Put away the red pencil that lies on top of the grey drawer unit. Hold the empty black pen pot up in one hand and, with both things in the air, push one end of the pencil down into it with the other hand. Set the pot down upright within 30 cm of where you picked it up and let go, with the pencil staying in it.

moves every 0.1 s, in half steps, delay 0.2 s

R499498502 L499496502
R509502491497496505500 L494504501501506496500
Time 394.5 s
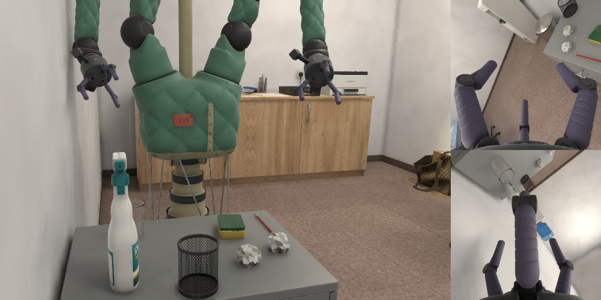C512 R416525535547553430587485546102e396409605 L566519523493546412411538526102e559415618

R522510472491488513500 L486518500503516490500
R538518453484482523500 L476532500506528482500
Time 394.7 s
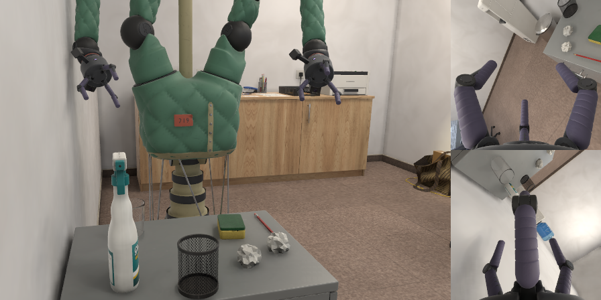C512 R416525535547554430587485546102e396409605 L566519523493546412411538526102e559415618

R549522442479476527500 L471540499508534479500
R554520435476474530500 L468542500509538477500
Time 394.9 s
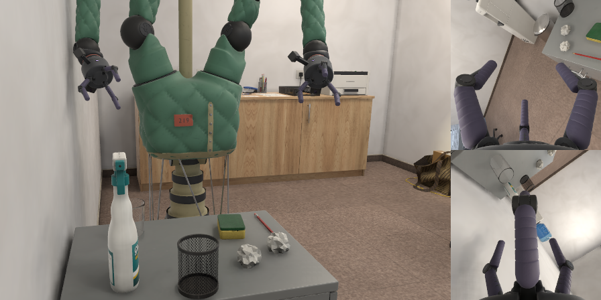C512 R418526532547553430586490550102e396410604 L565521522490547413414540531102e560416618

R555518433475474531497 L466544500509538477500
R556516432475474531500e502538462 L464544499507540476500
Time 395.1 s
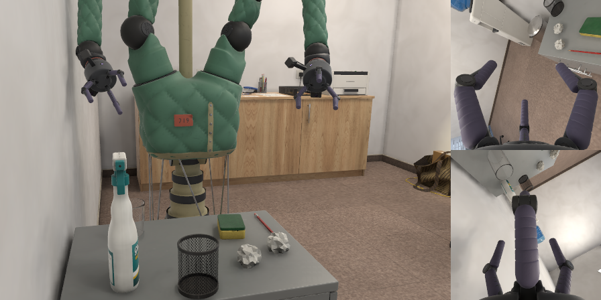C512 R423528527548553430582501557102e396414602 L563525522484550415421545541102e561418616

R558516433475474531495e497534446 L465542497507540476493
R558516433477474533500e496530433 L464542499507540476500
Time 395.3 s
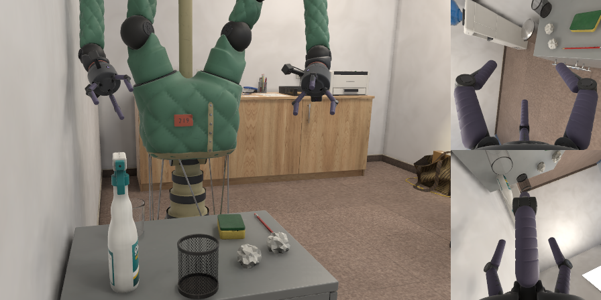C512 R427530521549552430577513563099e397418600 L560529522478554419430549551102e563419613

R556518432477474533496e500528431 L463542496507538476488
R556516432475474531500e504528429 L464542499507538476500
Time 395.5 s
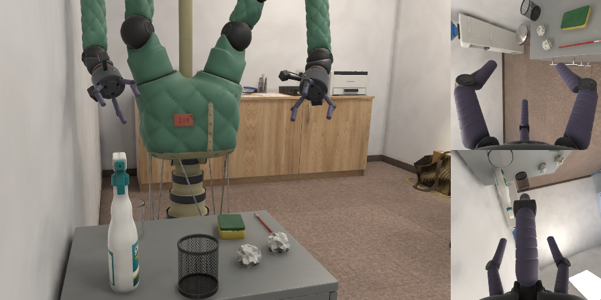C512 R433532515549552430570524567094e396421596 L557533522473557423441553561102e564421611

R556516432475472531495e510532431 L464542499507538476483
R556516432475472531500e514532432 L466544500510538475500
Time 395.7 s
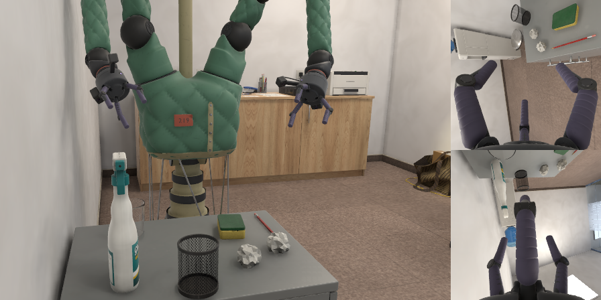C512 R437533508550552431561535571089e396423590 L553537521468561428452555568099e565423608

R556514432475474531495e519530435 L466544500510538475495
R556516432475474531500 L467542498509538477500
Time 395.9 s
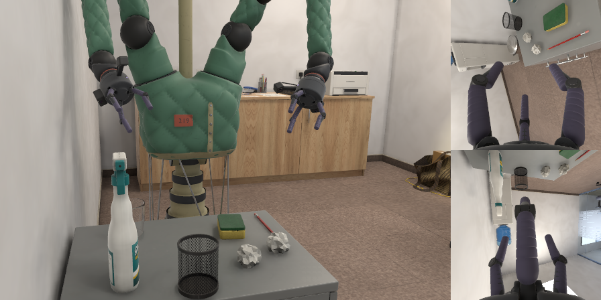C512 R442535502551552431551546572084e397426584 L550541521465565433465557574085e565425605

R556516432475474531496 L464542499507538476495
R556516432475474531500e531542446 L466542500507538476500
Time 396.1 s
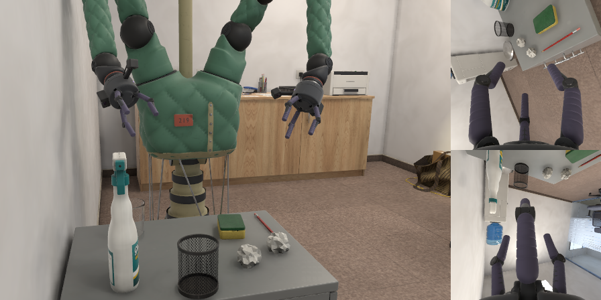C512 R447537496551552432541555573079e398428579 L547545521462570439478557579080e565426601

R556518432477474533495 L466544500509540474495
R556520432477474533500 L468544500507540476500
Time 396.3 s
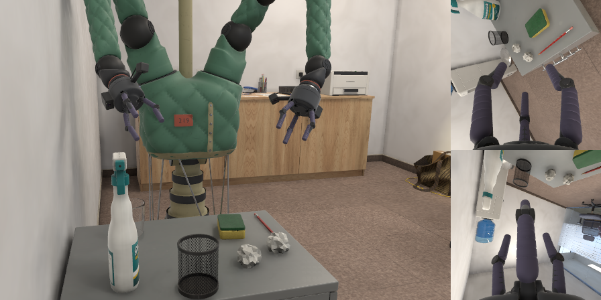C512 R452538490552552432529564571075e400431574 L545549520461574446491556582074e565428598

R556522432475472531495 L468544500507538476495
R555524433475472531500 L468544500507538476500
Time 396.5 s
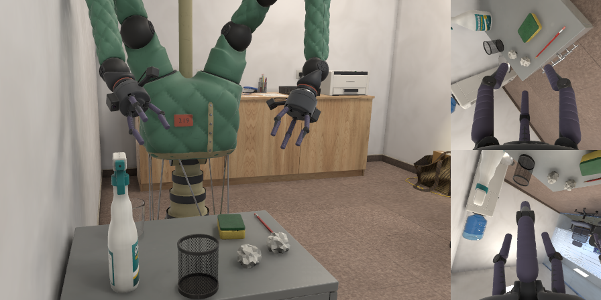C512 R457540484552552433517571568070e403435570 L542554520461579452506554584069e565429594

R555524433475472531496 L470544501509538474495
R554524435475474531500 L470544501509538474500
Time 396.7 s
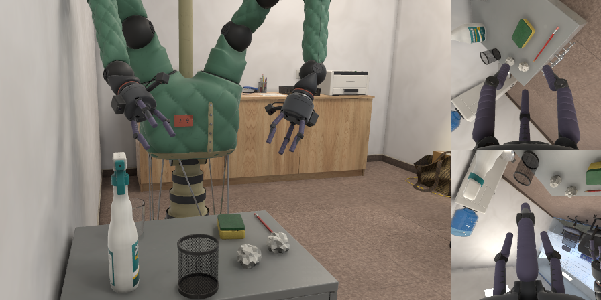C512 R461542479553553433508575565064e406439566 L540557520461581457516552584064e564431589

R554526435475474531495 L471544499507538476495
R554530435475474531500 L471546499509538477500
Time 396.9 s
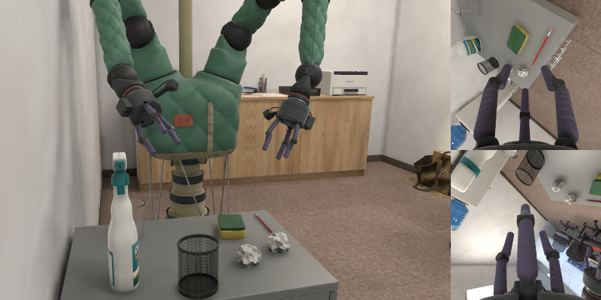C512 R467545472554553434492581558060e409443562 L537562520463586465533547582059e563432585

R551534435477474533496 L474546499507540476495
R552536437477474533500 L474548501509540474500
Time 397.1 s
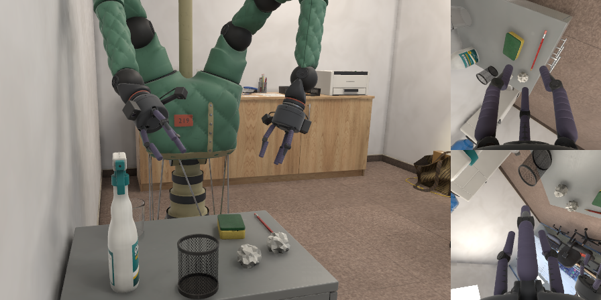C512 R472547466554553434480584551055e413447558 L534566520466590472545542578053e562434580

R550538437475474531500 L477548501509540474496
R549544442475474531497 L478548499509538474500
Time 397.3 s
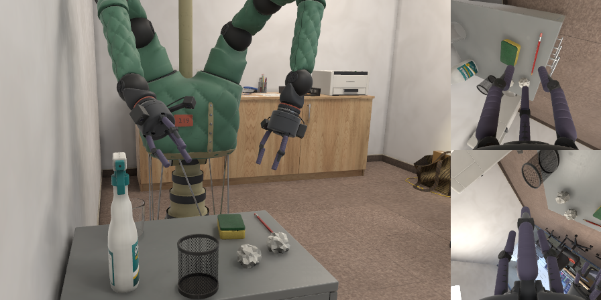C512 R477551460554554435468584543051e416452554 L532570520469592478557537573048e560436575

R548550443475474531500 L480548501509538474500
R544554445475474531500 L482548502509538474500
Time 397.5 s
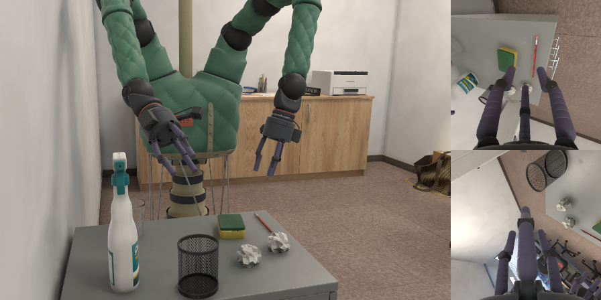C512 R481554454554554436457583534048e420458550 L530575520474595484568530567044e558439570

R541558449475472531500 L484548501507538476500
R538564453478476528500 L487550501507538476500
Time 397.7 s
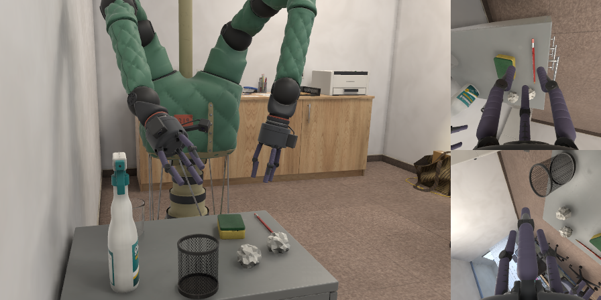C512 R486559449554555436446581524047e424464547 L528579519479597489577523559044e554442567

R533568460484480523500 L489550502507540476497
R525556471490488515500 L492552501507536476500
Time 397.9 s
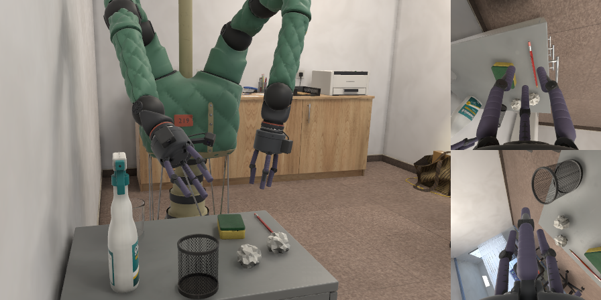C512 R489564445554555437438577514047e427470543 L527584519485599494585516550044e550446564

R513532485 L494554501505532479500
L496544502503522485500
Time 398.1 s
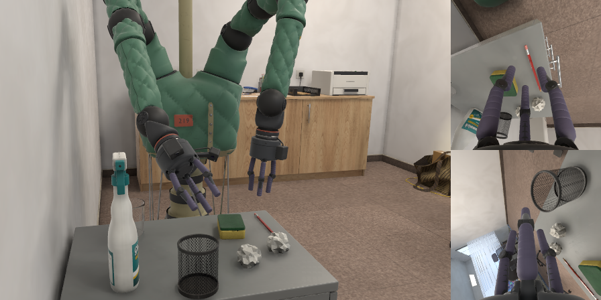C512 R492571441554556437432573507047e430477540 L526589519492600497591509540044e547450561

L499526502501512491497
hold
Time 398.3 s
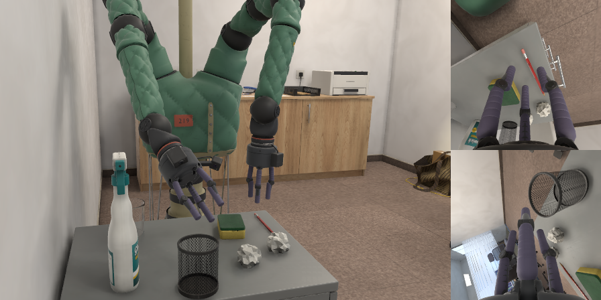C512 R494574440554556437431572505047e432481538 L525594519498600500595502531041e544454559

hold
hold
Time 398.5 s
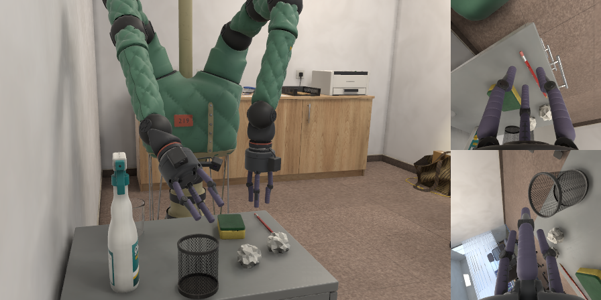C512 R494574440554556437431572505048e432482538 L525596519500600500596500528041e542457557

hold
L499496502
hold
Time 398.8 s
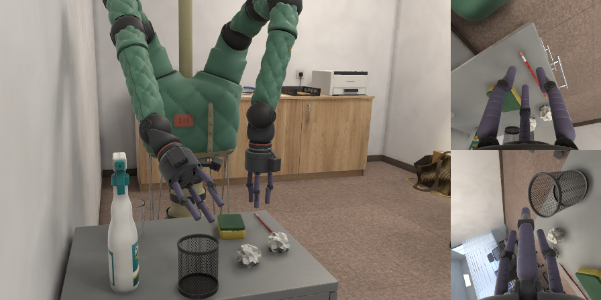C512 R493574440554556437431572505047e432482538 L525596519500600500596500528041e542458557

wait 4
R499492504 L499494504
hold
hold
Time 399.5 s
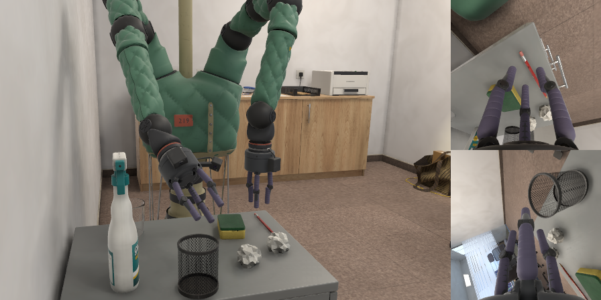C512 R493574440554556437431572505047e432482538 L525596519500600500596500528041e542458557

hold
hold
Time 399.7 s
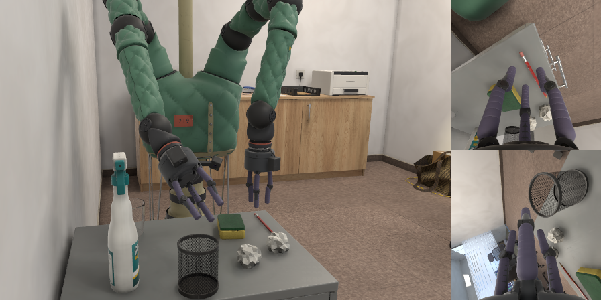C512 R493573440554556437431572505047e432481538 L525596520500600500596500528041e542457557

R506522492 L502528501
R513550482499500502500 L502556501499500502500
R520576475 L500572503
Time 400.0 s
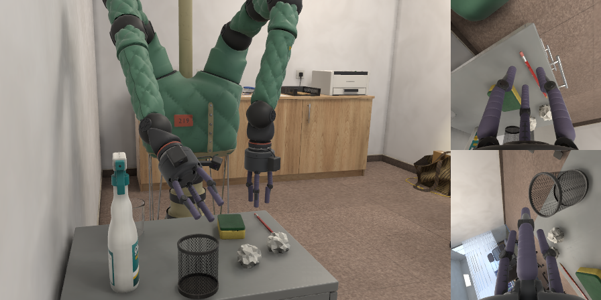C512 R493573440554556437431572505047e432481538 L525596519500600500596500528041e542457557

R524582473 L500562500
R522568476 L500536503
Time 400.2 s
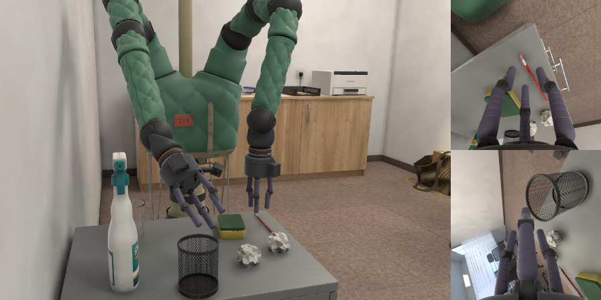C512 R495579438554556437430572505047e434485537 L525602520500600500596500528041e542461557

R516550484 L499516504
R509526491
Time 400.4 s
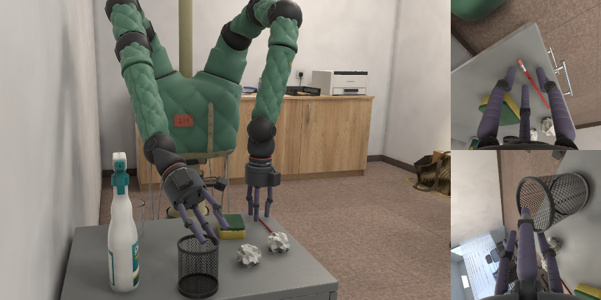C512 R497586435554556437430571504048e436493535 L525607519499600500596500528041e542467556

hold
hold
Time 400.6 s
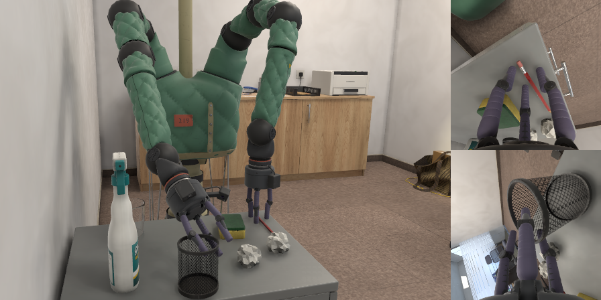C512 R498590434554556437430571504047e438499534 L525608519500600500596500528041e542469556

hold
hold
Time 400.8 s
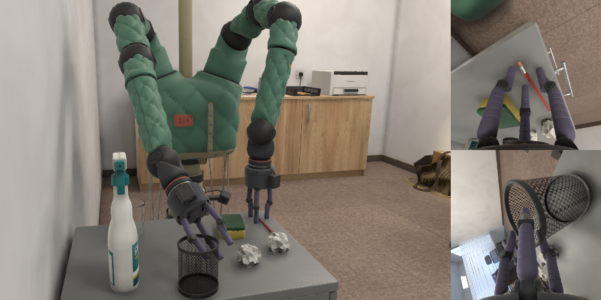C512 R498591433554556437430571504047e439501533 L525608519500600500596500528041e542469556

hold
R500496503500500500460 L498504503500500500490
R500496503500500500460 L498504503500500500490
R500496503500500500460 L498504503500500500490
hold
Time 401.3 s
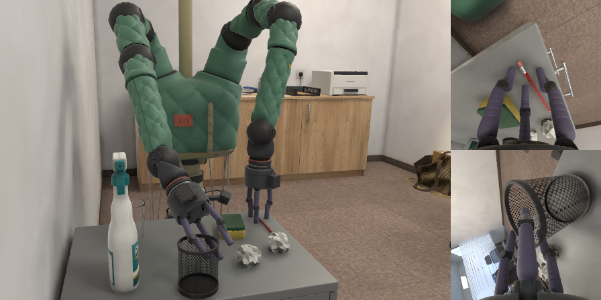C512 R499591433554556437430571504047e439501533 L525608519500600500596500528041e542469556

R499496502500500500460
R499496502500500500471 L499504504500500500462
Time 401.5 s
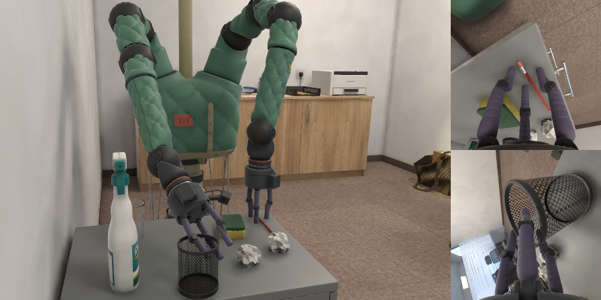C512 R499591433553556437430571504037e439501533 L525608519500600500596500528040e542469556

hold
hold
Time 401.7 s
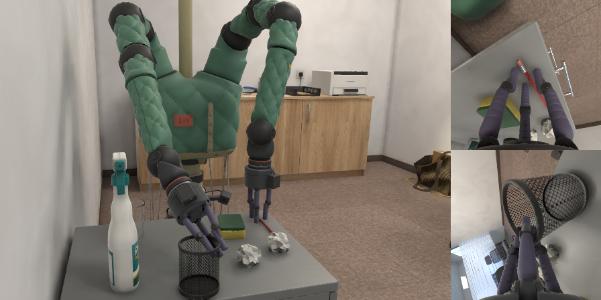C512 R499591433553556437430571505015e439501533 L525608519500600500596500528030e542469556

hold
hold
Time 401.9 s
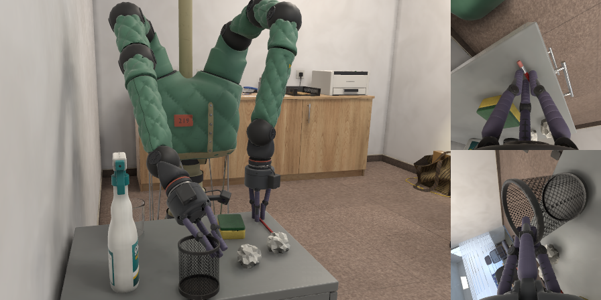C512 R499591433553556437430571505014e439501533 L525608519500600500596500528013e542469556

R500492503 L498498503499498502500
R501472506498498499500e495476494 L498474503501494506500
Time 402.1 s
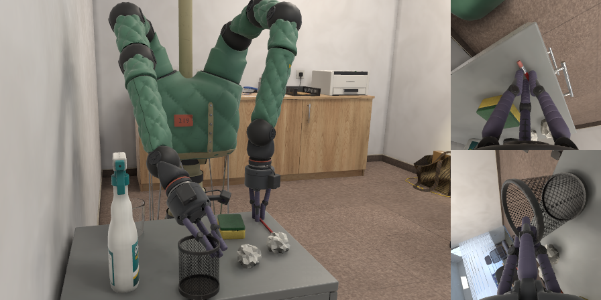C512 R499591433553556437430571505014e439501533 L525608519500600500596500528012e542469556

R501448508498496499500 L496448502504486512500
R504426525500488500500 L497420498506478519500
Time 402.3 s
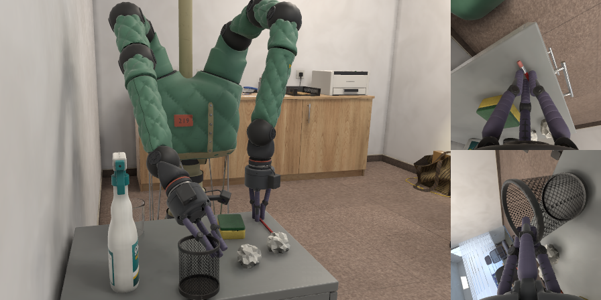C512 R499591433554556437430571505014e439501533 L525608519500600500596500529012e542469556

R509420546500480500500 L493410495510472524500
R515430569500472500500 L493410490510468527500
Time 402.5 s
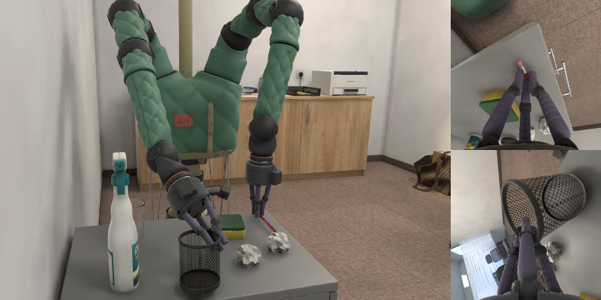C512 R499587433555556437431572503014e438497533 L525603519496600501594504533012e543466556

R517444586500470500500 L490410486511466530500
R520458596500470500500 L488410479511464530500
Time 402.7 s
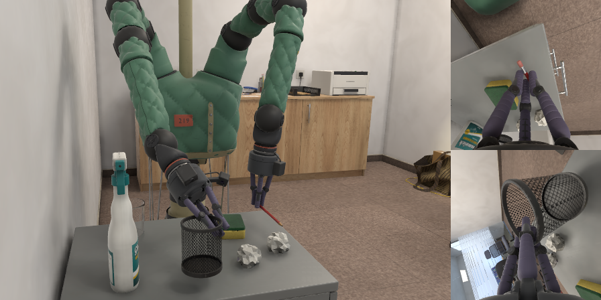C512 R500580438558556441430572499014e436489533 L525596519489599503591509541012e545460557

R521468601500470500500 L486410475512464531500
R521474601500470500500 L484412471511466533500
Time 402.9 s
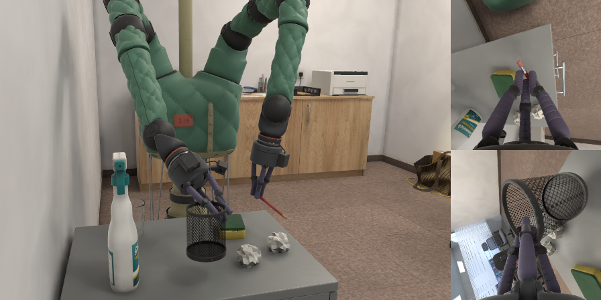C512 R501576445563556446431572493014e434482533 L524588517480598504585515551012e547455558

R521478601500470500500 L483414466510466531500
R519478594500472500500 L482416463510466531500
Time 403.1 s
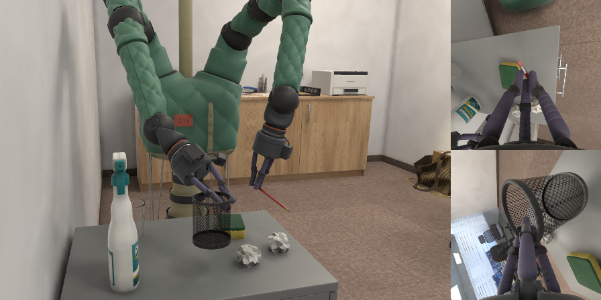C512 R503573453567556452431571487014e432476535 L523581515471596505577520560012e549450560

R515478582500476500500 L482418460511464530500
R511482554 L481420457511464530500
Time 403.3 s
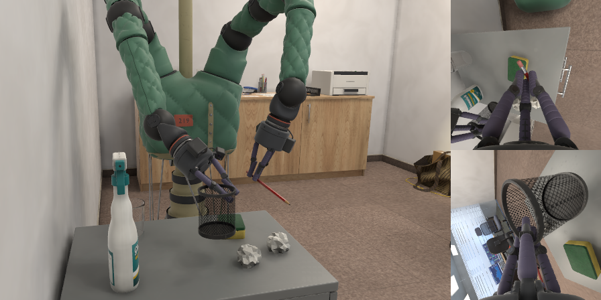C512 R505572462571556457433571481014e431472537 L521574512462593505569525568012e550447561

R506488529 L480420452511464530500
R502494511500496500500 L479424451510466531500
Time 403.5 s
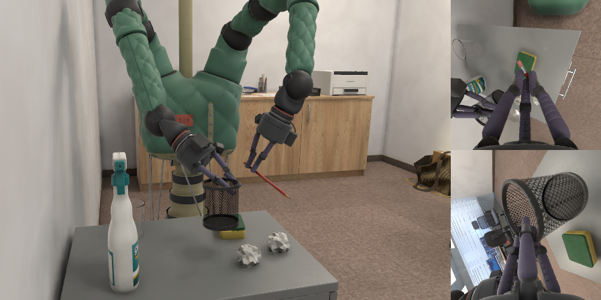C512 R506570468574556462434571477014e430469538 L520567509454589503559528576012e551445562

L478426448510466531500
L478428448510466531500
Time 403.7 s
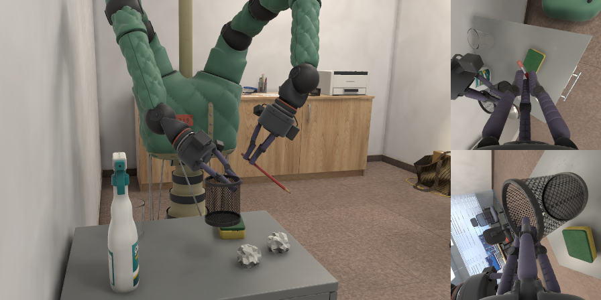C512 R507569470574556463434571476014e429467539 L518560504446584501547529583012e552444563

L475430445511466530500
L475430443511466530500
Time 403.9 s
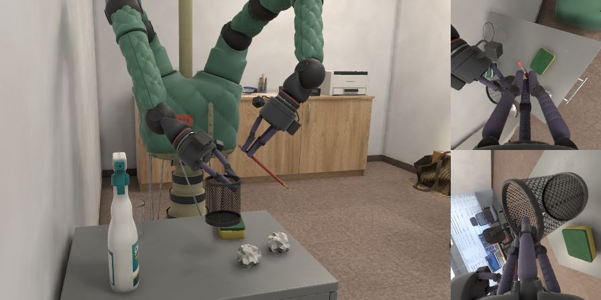C512 R507569470575556464434571475014e429467538 L517556501441580498539531587012e552443563

L473434441509464529500
L474436440509464529500
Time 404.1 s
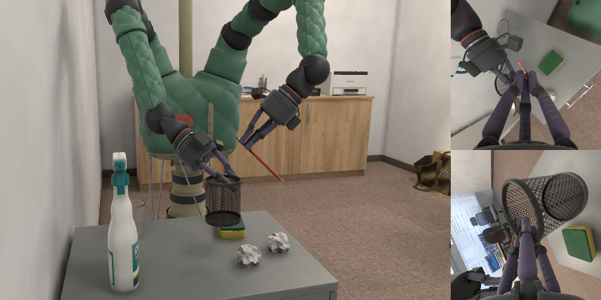C512 R507569470575556464434571475014e429467538 L514548494433574493524530592011e552443563

L472438439511464530500
L472440436511466530500
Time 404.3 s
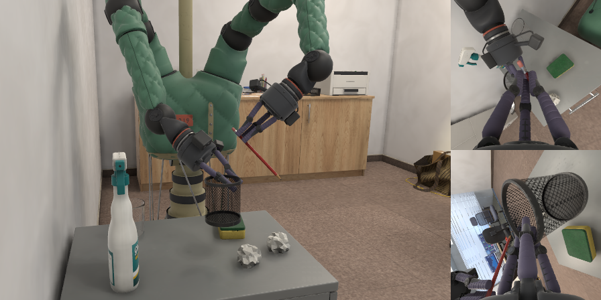C512 R507569470575556464434571475014e429467538 L512543489428568488511529595011e552443563

L470442435509466529500
L469444434509464529500
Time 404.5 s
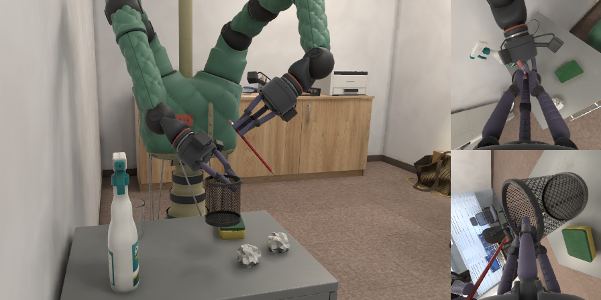C512 R507569470575556464434571475014e429467538 L509538484424562482499526597011e551443562

L467448432509464529500
L465452431510464531500
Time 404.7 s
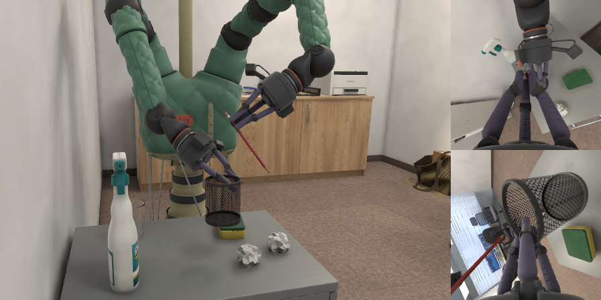C512 R507569470575556464434571475014e429467538 L507533478421556476487522597011e550444561

L464456430508464530500
L462462429509464529500
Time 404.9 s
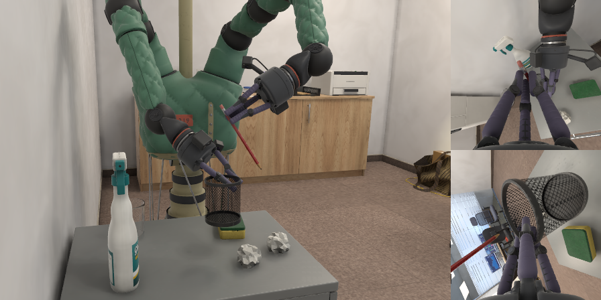C512 R507569470575556464434571475014e429467538 L504529471419550469475517595011e549444561

L458470428509466529500
L453482432508470523500
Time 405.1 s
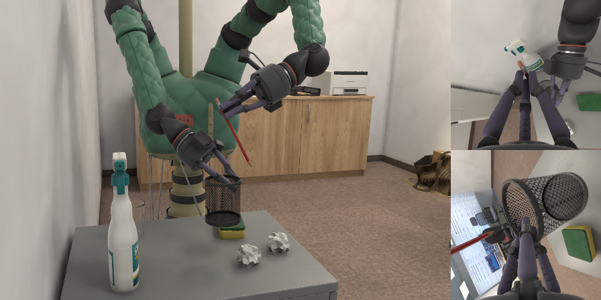C512 R507569470575556464434571475014e429467538 L501525465418544462463512592011e547445559

L451496441506476519500
L463500462
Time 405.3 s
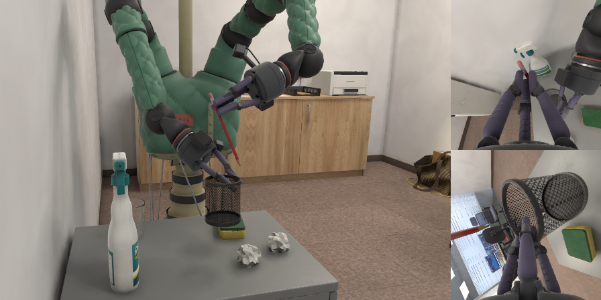C512 R507569470575556464434571475014e429467538 L497523459419538455454505588011e545447558

L481502482501492506500
hold
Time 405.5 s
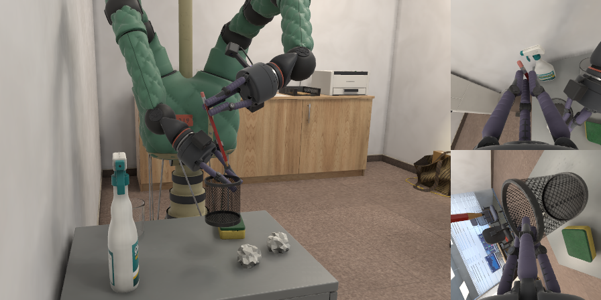C512 R507569470575556464434571475014e429467538 L493522453420535451448501585011e542449556

L498498503
hold
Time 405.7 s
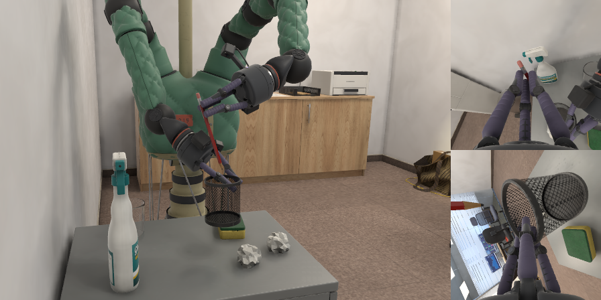C512 R507569470575556464435571475014e429467538 L492523452421534449446500584011e540451554

hold
hold
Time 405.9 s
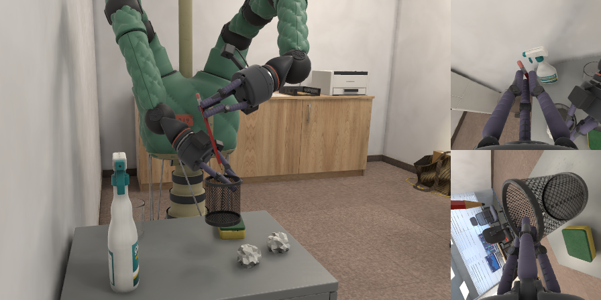C512 R507569470575556464434571475014e429467538 L492523452421534449446500584011e540451554

L503518510
L508540516
L512566518
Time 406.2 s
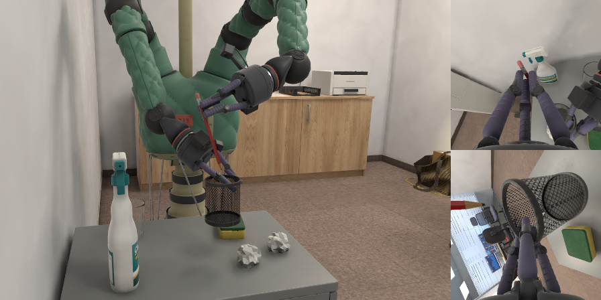C512 R506569470575556464434571475014e429467538 L491523452421534449446500584011e540451554

L516574516
L517580514
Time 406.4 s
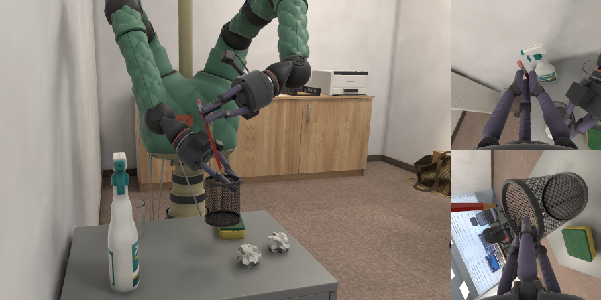C512 R506569470575556464435571475014e429467538 L492527453421534449446500584011e541452554

L517580514
L516578516
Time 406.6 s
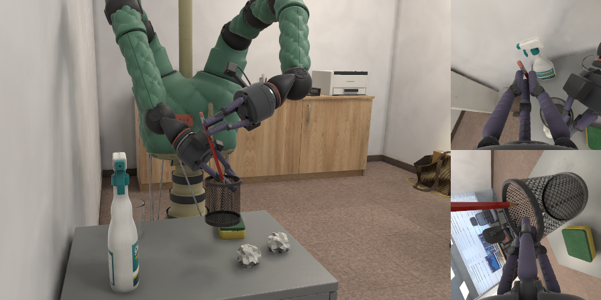C512 R507569470575556464434571475014e429467538 L494534454421534449446500584011e541456554

L514574515
L511562513
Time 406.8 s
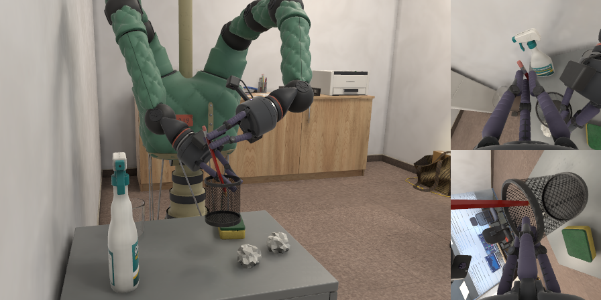C512 R507569470575556464434571475014e429467538 L495542455421534449446500584011e542462553

L510546510500500500517
L505524506
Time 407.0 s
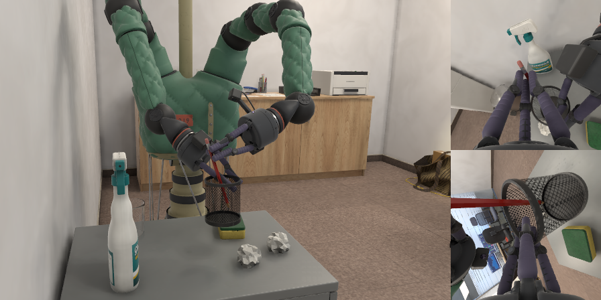C512 R507569470575556464434571475014e429467538 L496548456421534449446500584011e543467553

hold
L500500503
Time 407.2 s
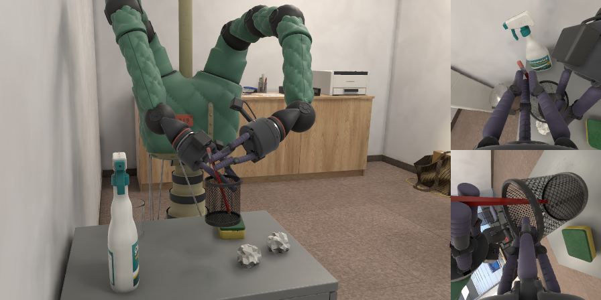C512 R507569470575556464434571475014e429467538 L497553457421534449446500584011e543471552

hold
hold
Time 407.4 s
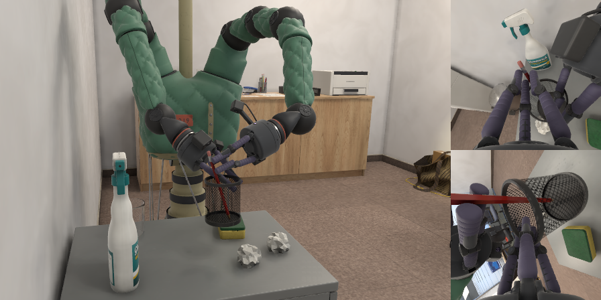C512 R507569470575556464434571475014e429467538 L497553457421534449446500584022e544473552

hold
hold
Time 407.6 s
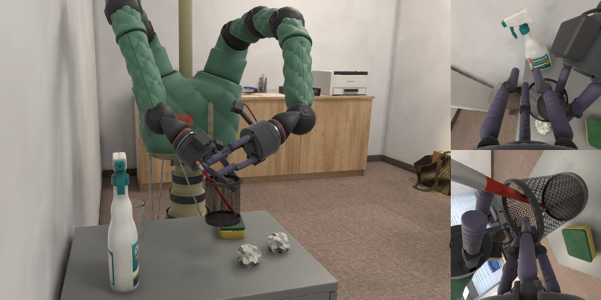C512 R507569470575556464434571475014e429467538 L497553457421534449446500584029e544473552

L522474518502500497500
L547454534506500492500
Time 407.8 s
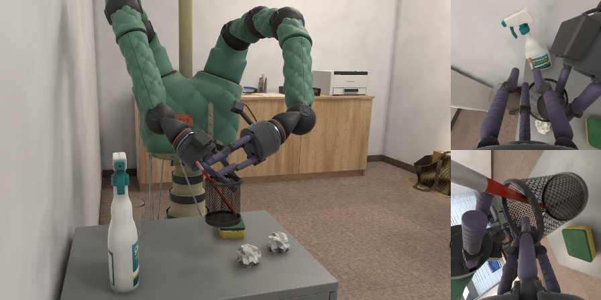C512 R507569470575556464434571475014e429467538 L497554457421534449446500584029e544473552

L579438551508500486500
R498498503 L592440563510500483537
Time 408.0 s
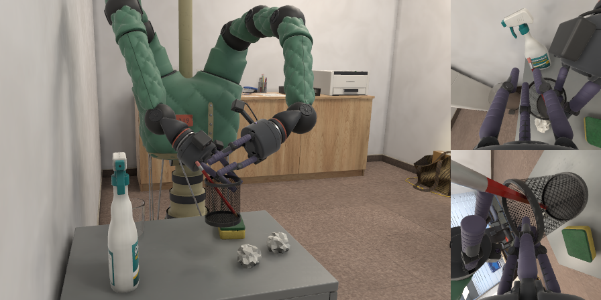C512 R507569470575556464435571475014e429467538 L499552458421535450446500584029e544472553

R484516501502500501500 L602446567511500481500
R468536500 L605452570513502482540
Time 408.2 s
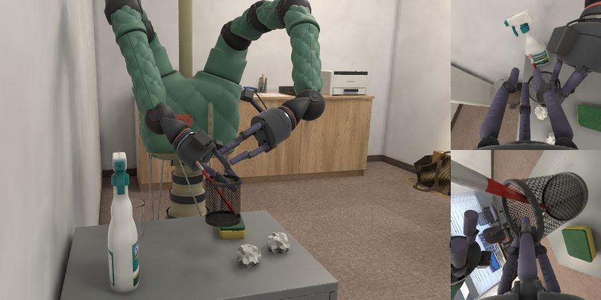C512 R507569470575556464435571475014e429467538 L506547463423539450446500584029e548464555

R452556498503500502500 L600456566513502482540
R446568501505502503500 L588462560512502484540
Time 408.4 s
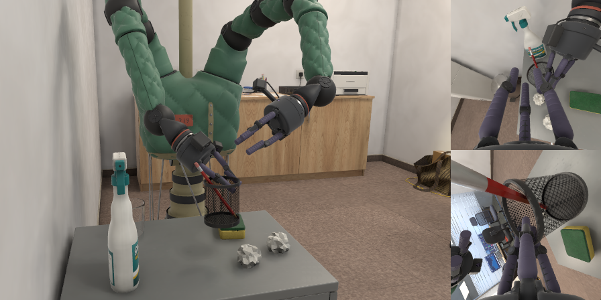C512 R505571470575557465434571475014e429468538 L515542468425545451445501584036e553455560

R453574501505502503500e482554477 L557472541508502489540
R464574502505500503500e489560477
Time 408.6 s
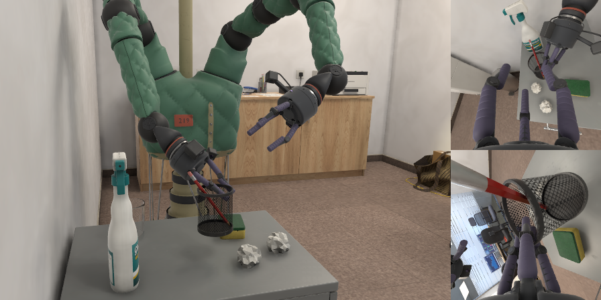C512 R502575470574557465434571476014e427471537 L522540473427549453446500584062e558449565

R478564499
R490548500502500501523
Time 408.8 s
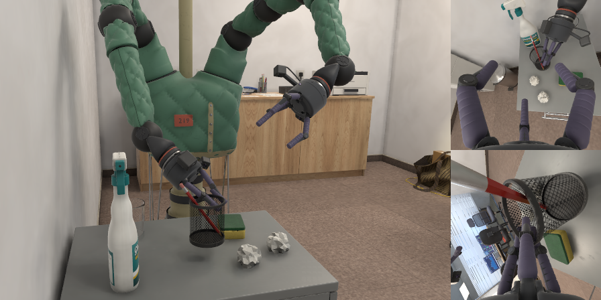C512 R497583470574559466433571478014e425475535 L529537477429554454446500584102e560444568

R496526502
hold
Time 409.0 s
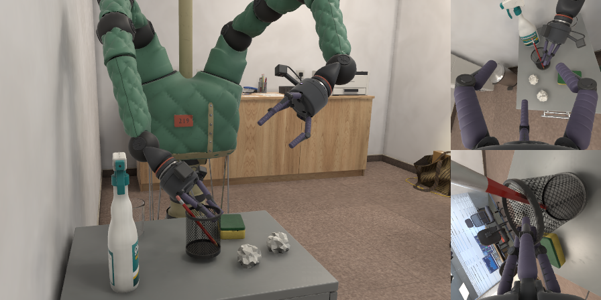C512 R495589470573559467433571478014e425480534 L529537477429554455446500584102e561444569

L500496503
hold
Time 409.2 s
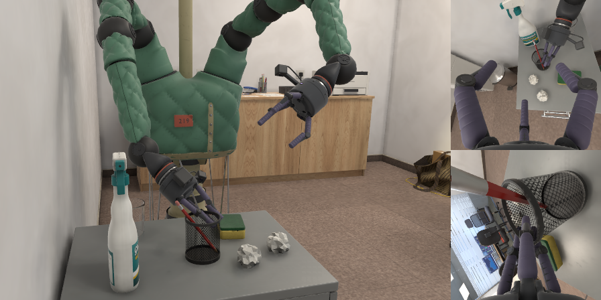C512 R495592470573559467433571478023e425483534 L529537477429554455446500584102e561444569

hold
hold
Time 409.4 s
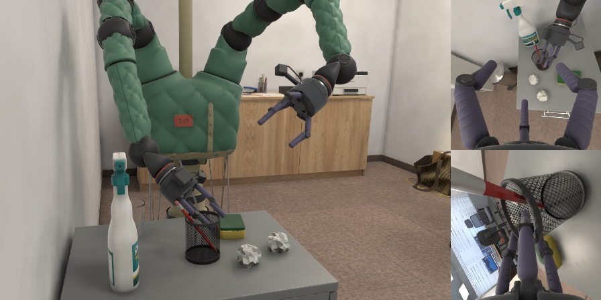C512 R495592470573559467433571478037e425484534 L529537477429554455446500584102e561444569

hold
R487468508
R472438515
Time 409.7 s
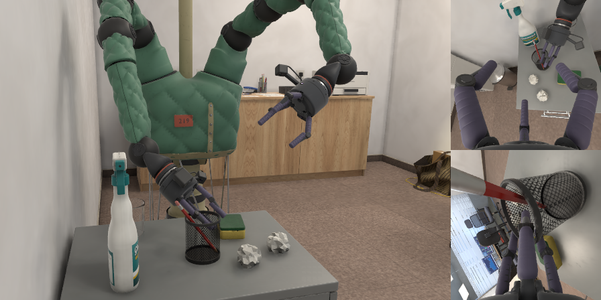C512 R495592470573559467433571478037e425484534 L529537477429554455446500584102e561444569

R455410525
R445400537500500500522
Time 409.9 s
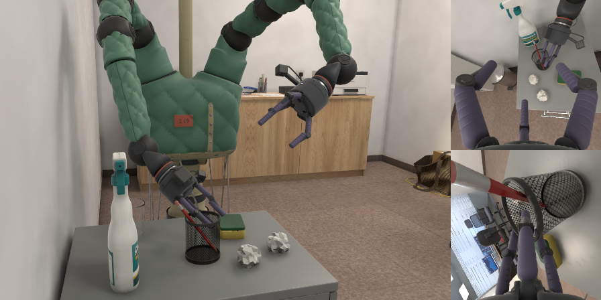C512 R494590470573560467433571479037e425483534 L529537477429554455446500584102e561444569

R435400547
R431404556501500498540
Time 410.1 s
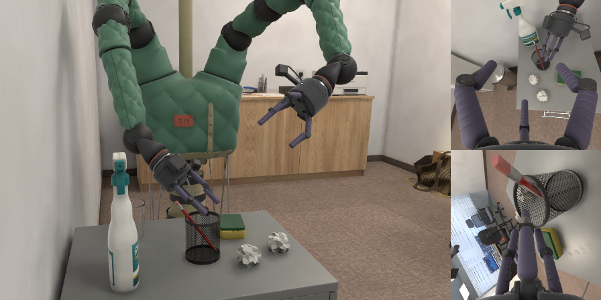C512 R490582472573559466433571479037e421475535 L529537477429554455447500585102e561444569

R431416559501498498540
R440426553501498498540
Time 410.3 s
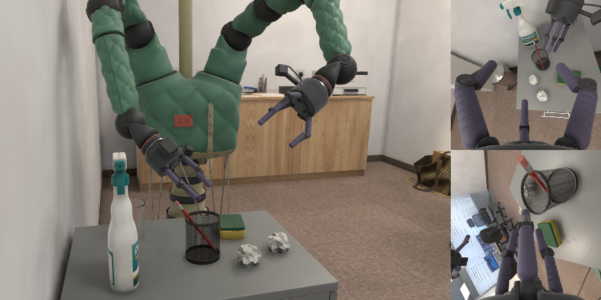C512 R485573476573560466432571479047e417466538 L529537477429554455447500585102e561444569

R459452537500498500528
hold
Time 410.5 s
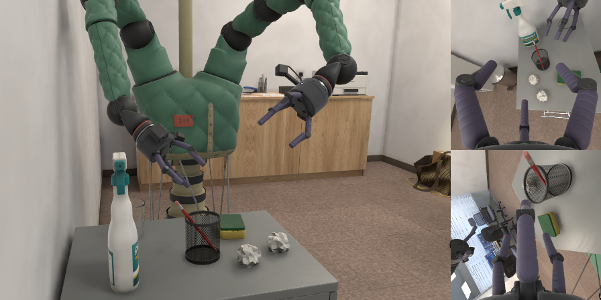C512 R479566481573559466433571479084e412458542 L529537477429554455447500585102e561444569

R494492508
hold
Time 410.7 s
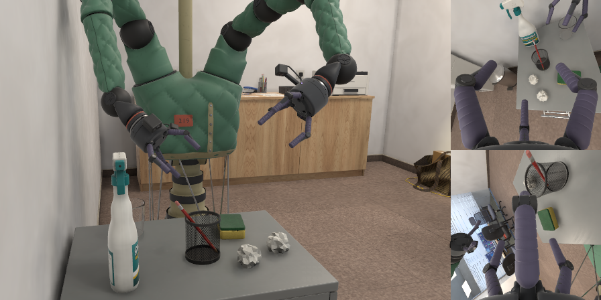C512 R475562484573559466433571478102e408452546 L529537477429554455447500585102e561444569

hold
hold
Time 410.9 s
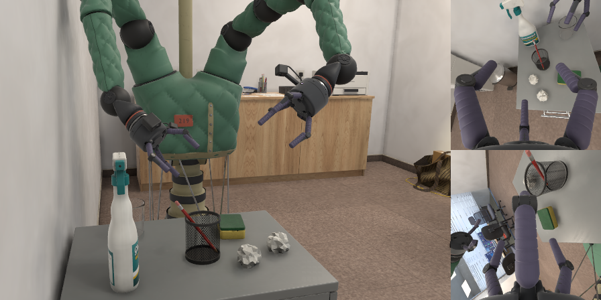C512 R475562484573559466433571478102e408452546 L529537477429554455446500584102e561444569

hold
hold
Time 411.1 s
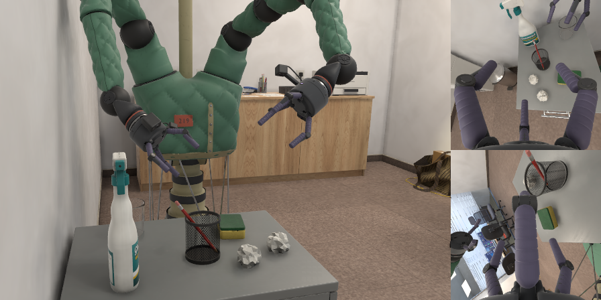C512 R475562485573559467433571478102e408451546 L529537477429554455446500584102e561444569

hold
hold
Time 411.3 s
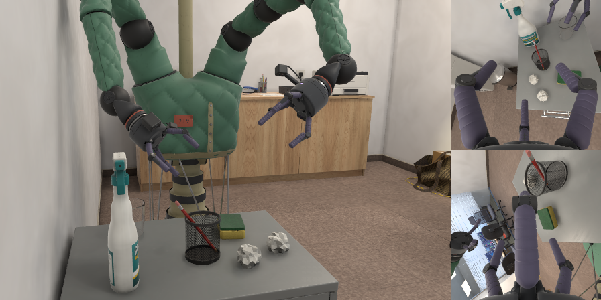C512 R475562485573559467433571478102e408451546 L529537477429554455446500584102e561444569

hold
hold
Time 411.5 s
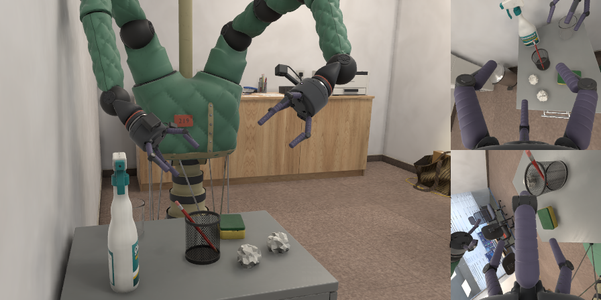C512 R475562485573559467433571478102e408451546 L529537477429554455446500584102e561444569

hold
hold
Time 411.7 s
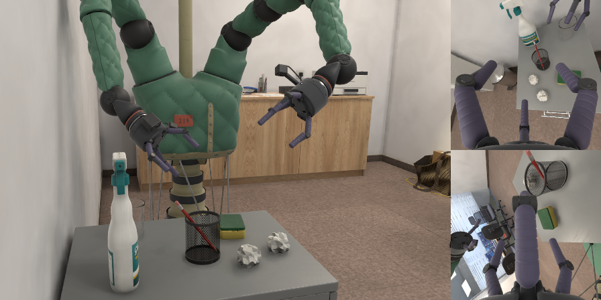C512 R475562485573559467433571478102e408451546 L529537477429554455446500584102e561444569

done
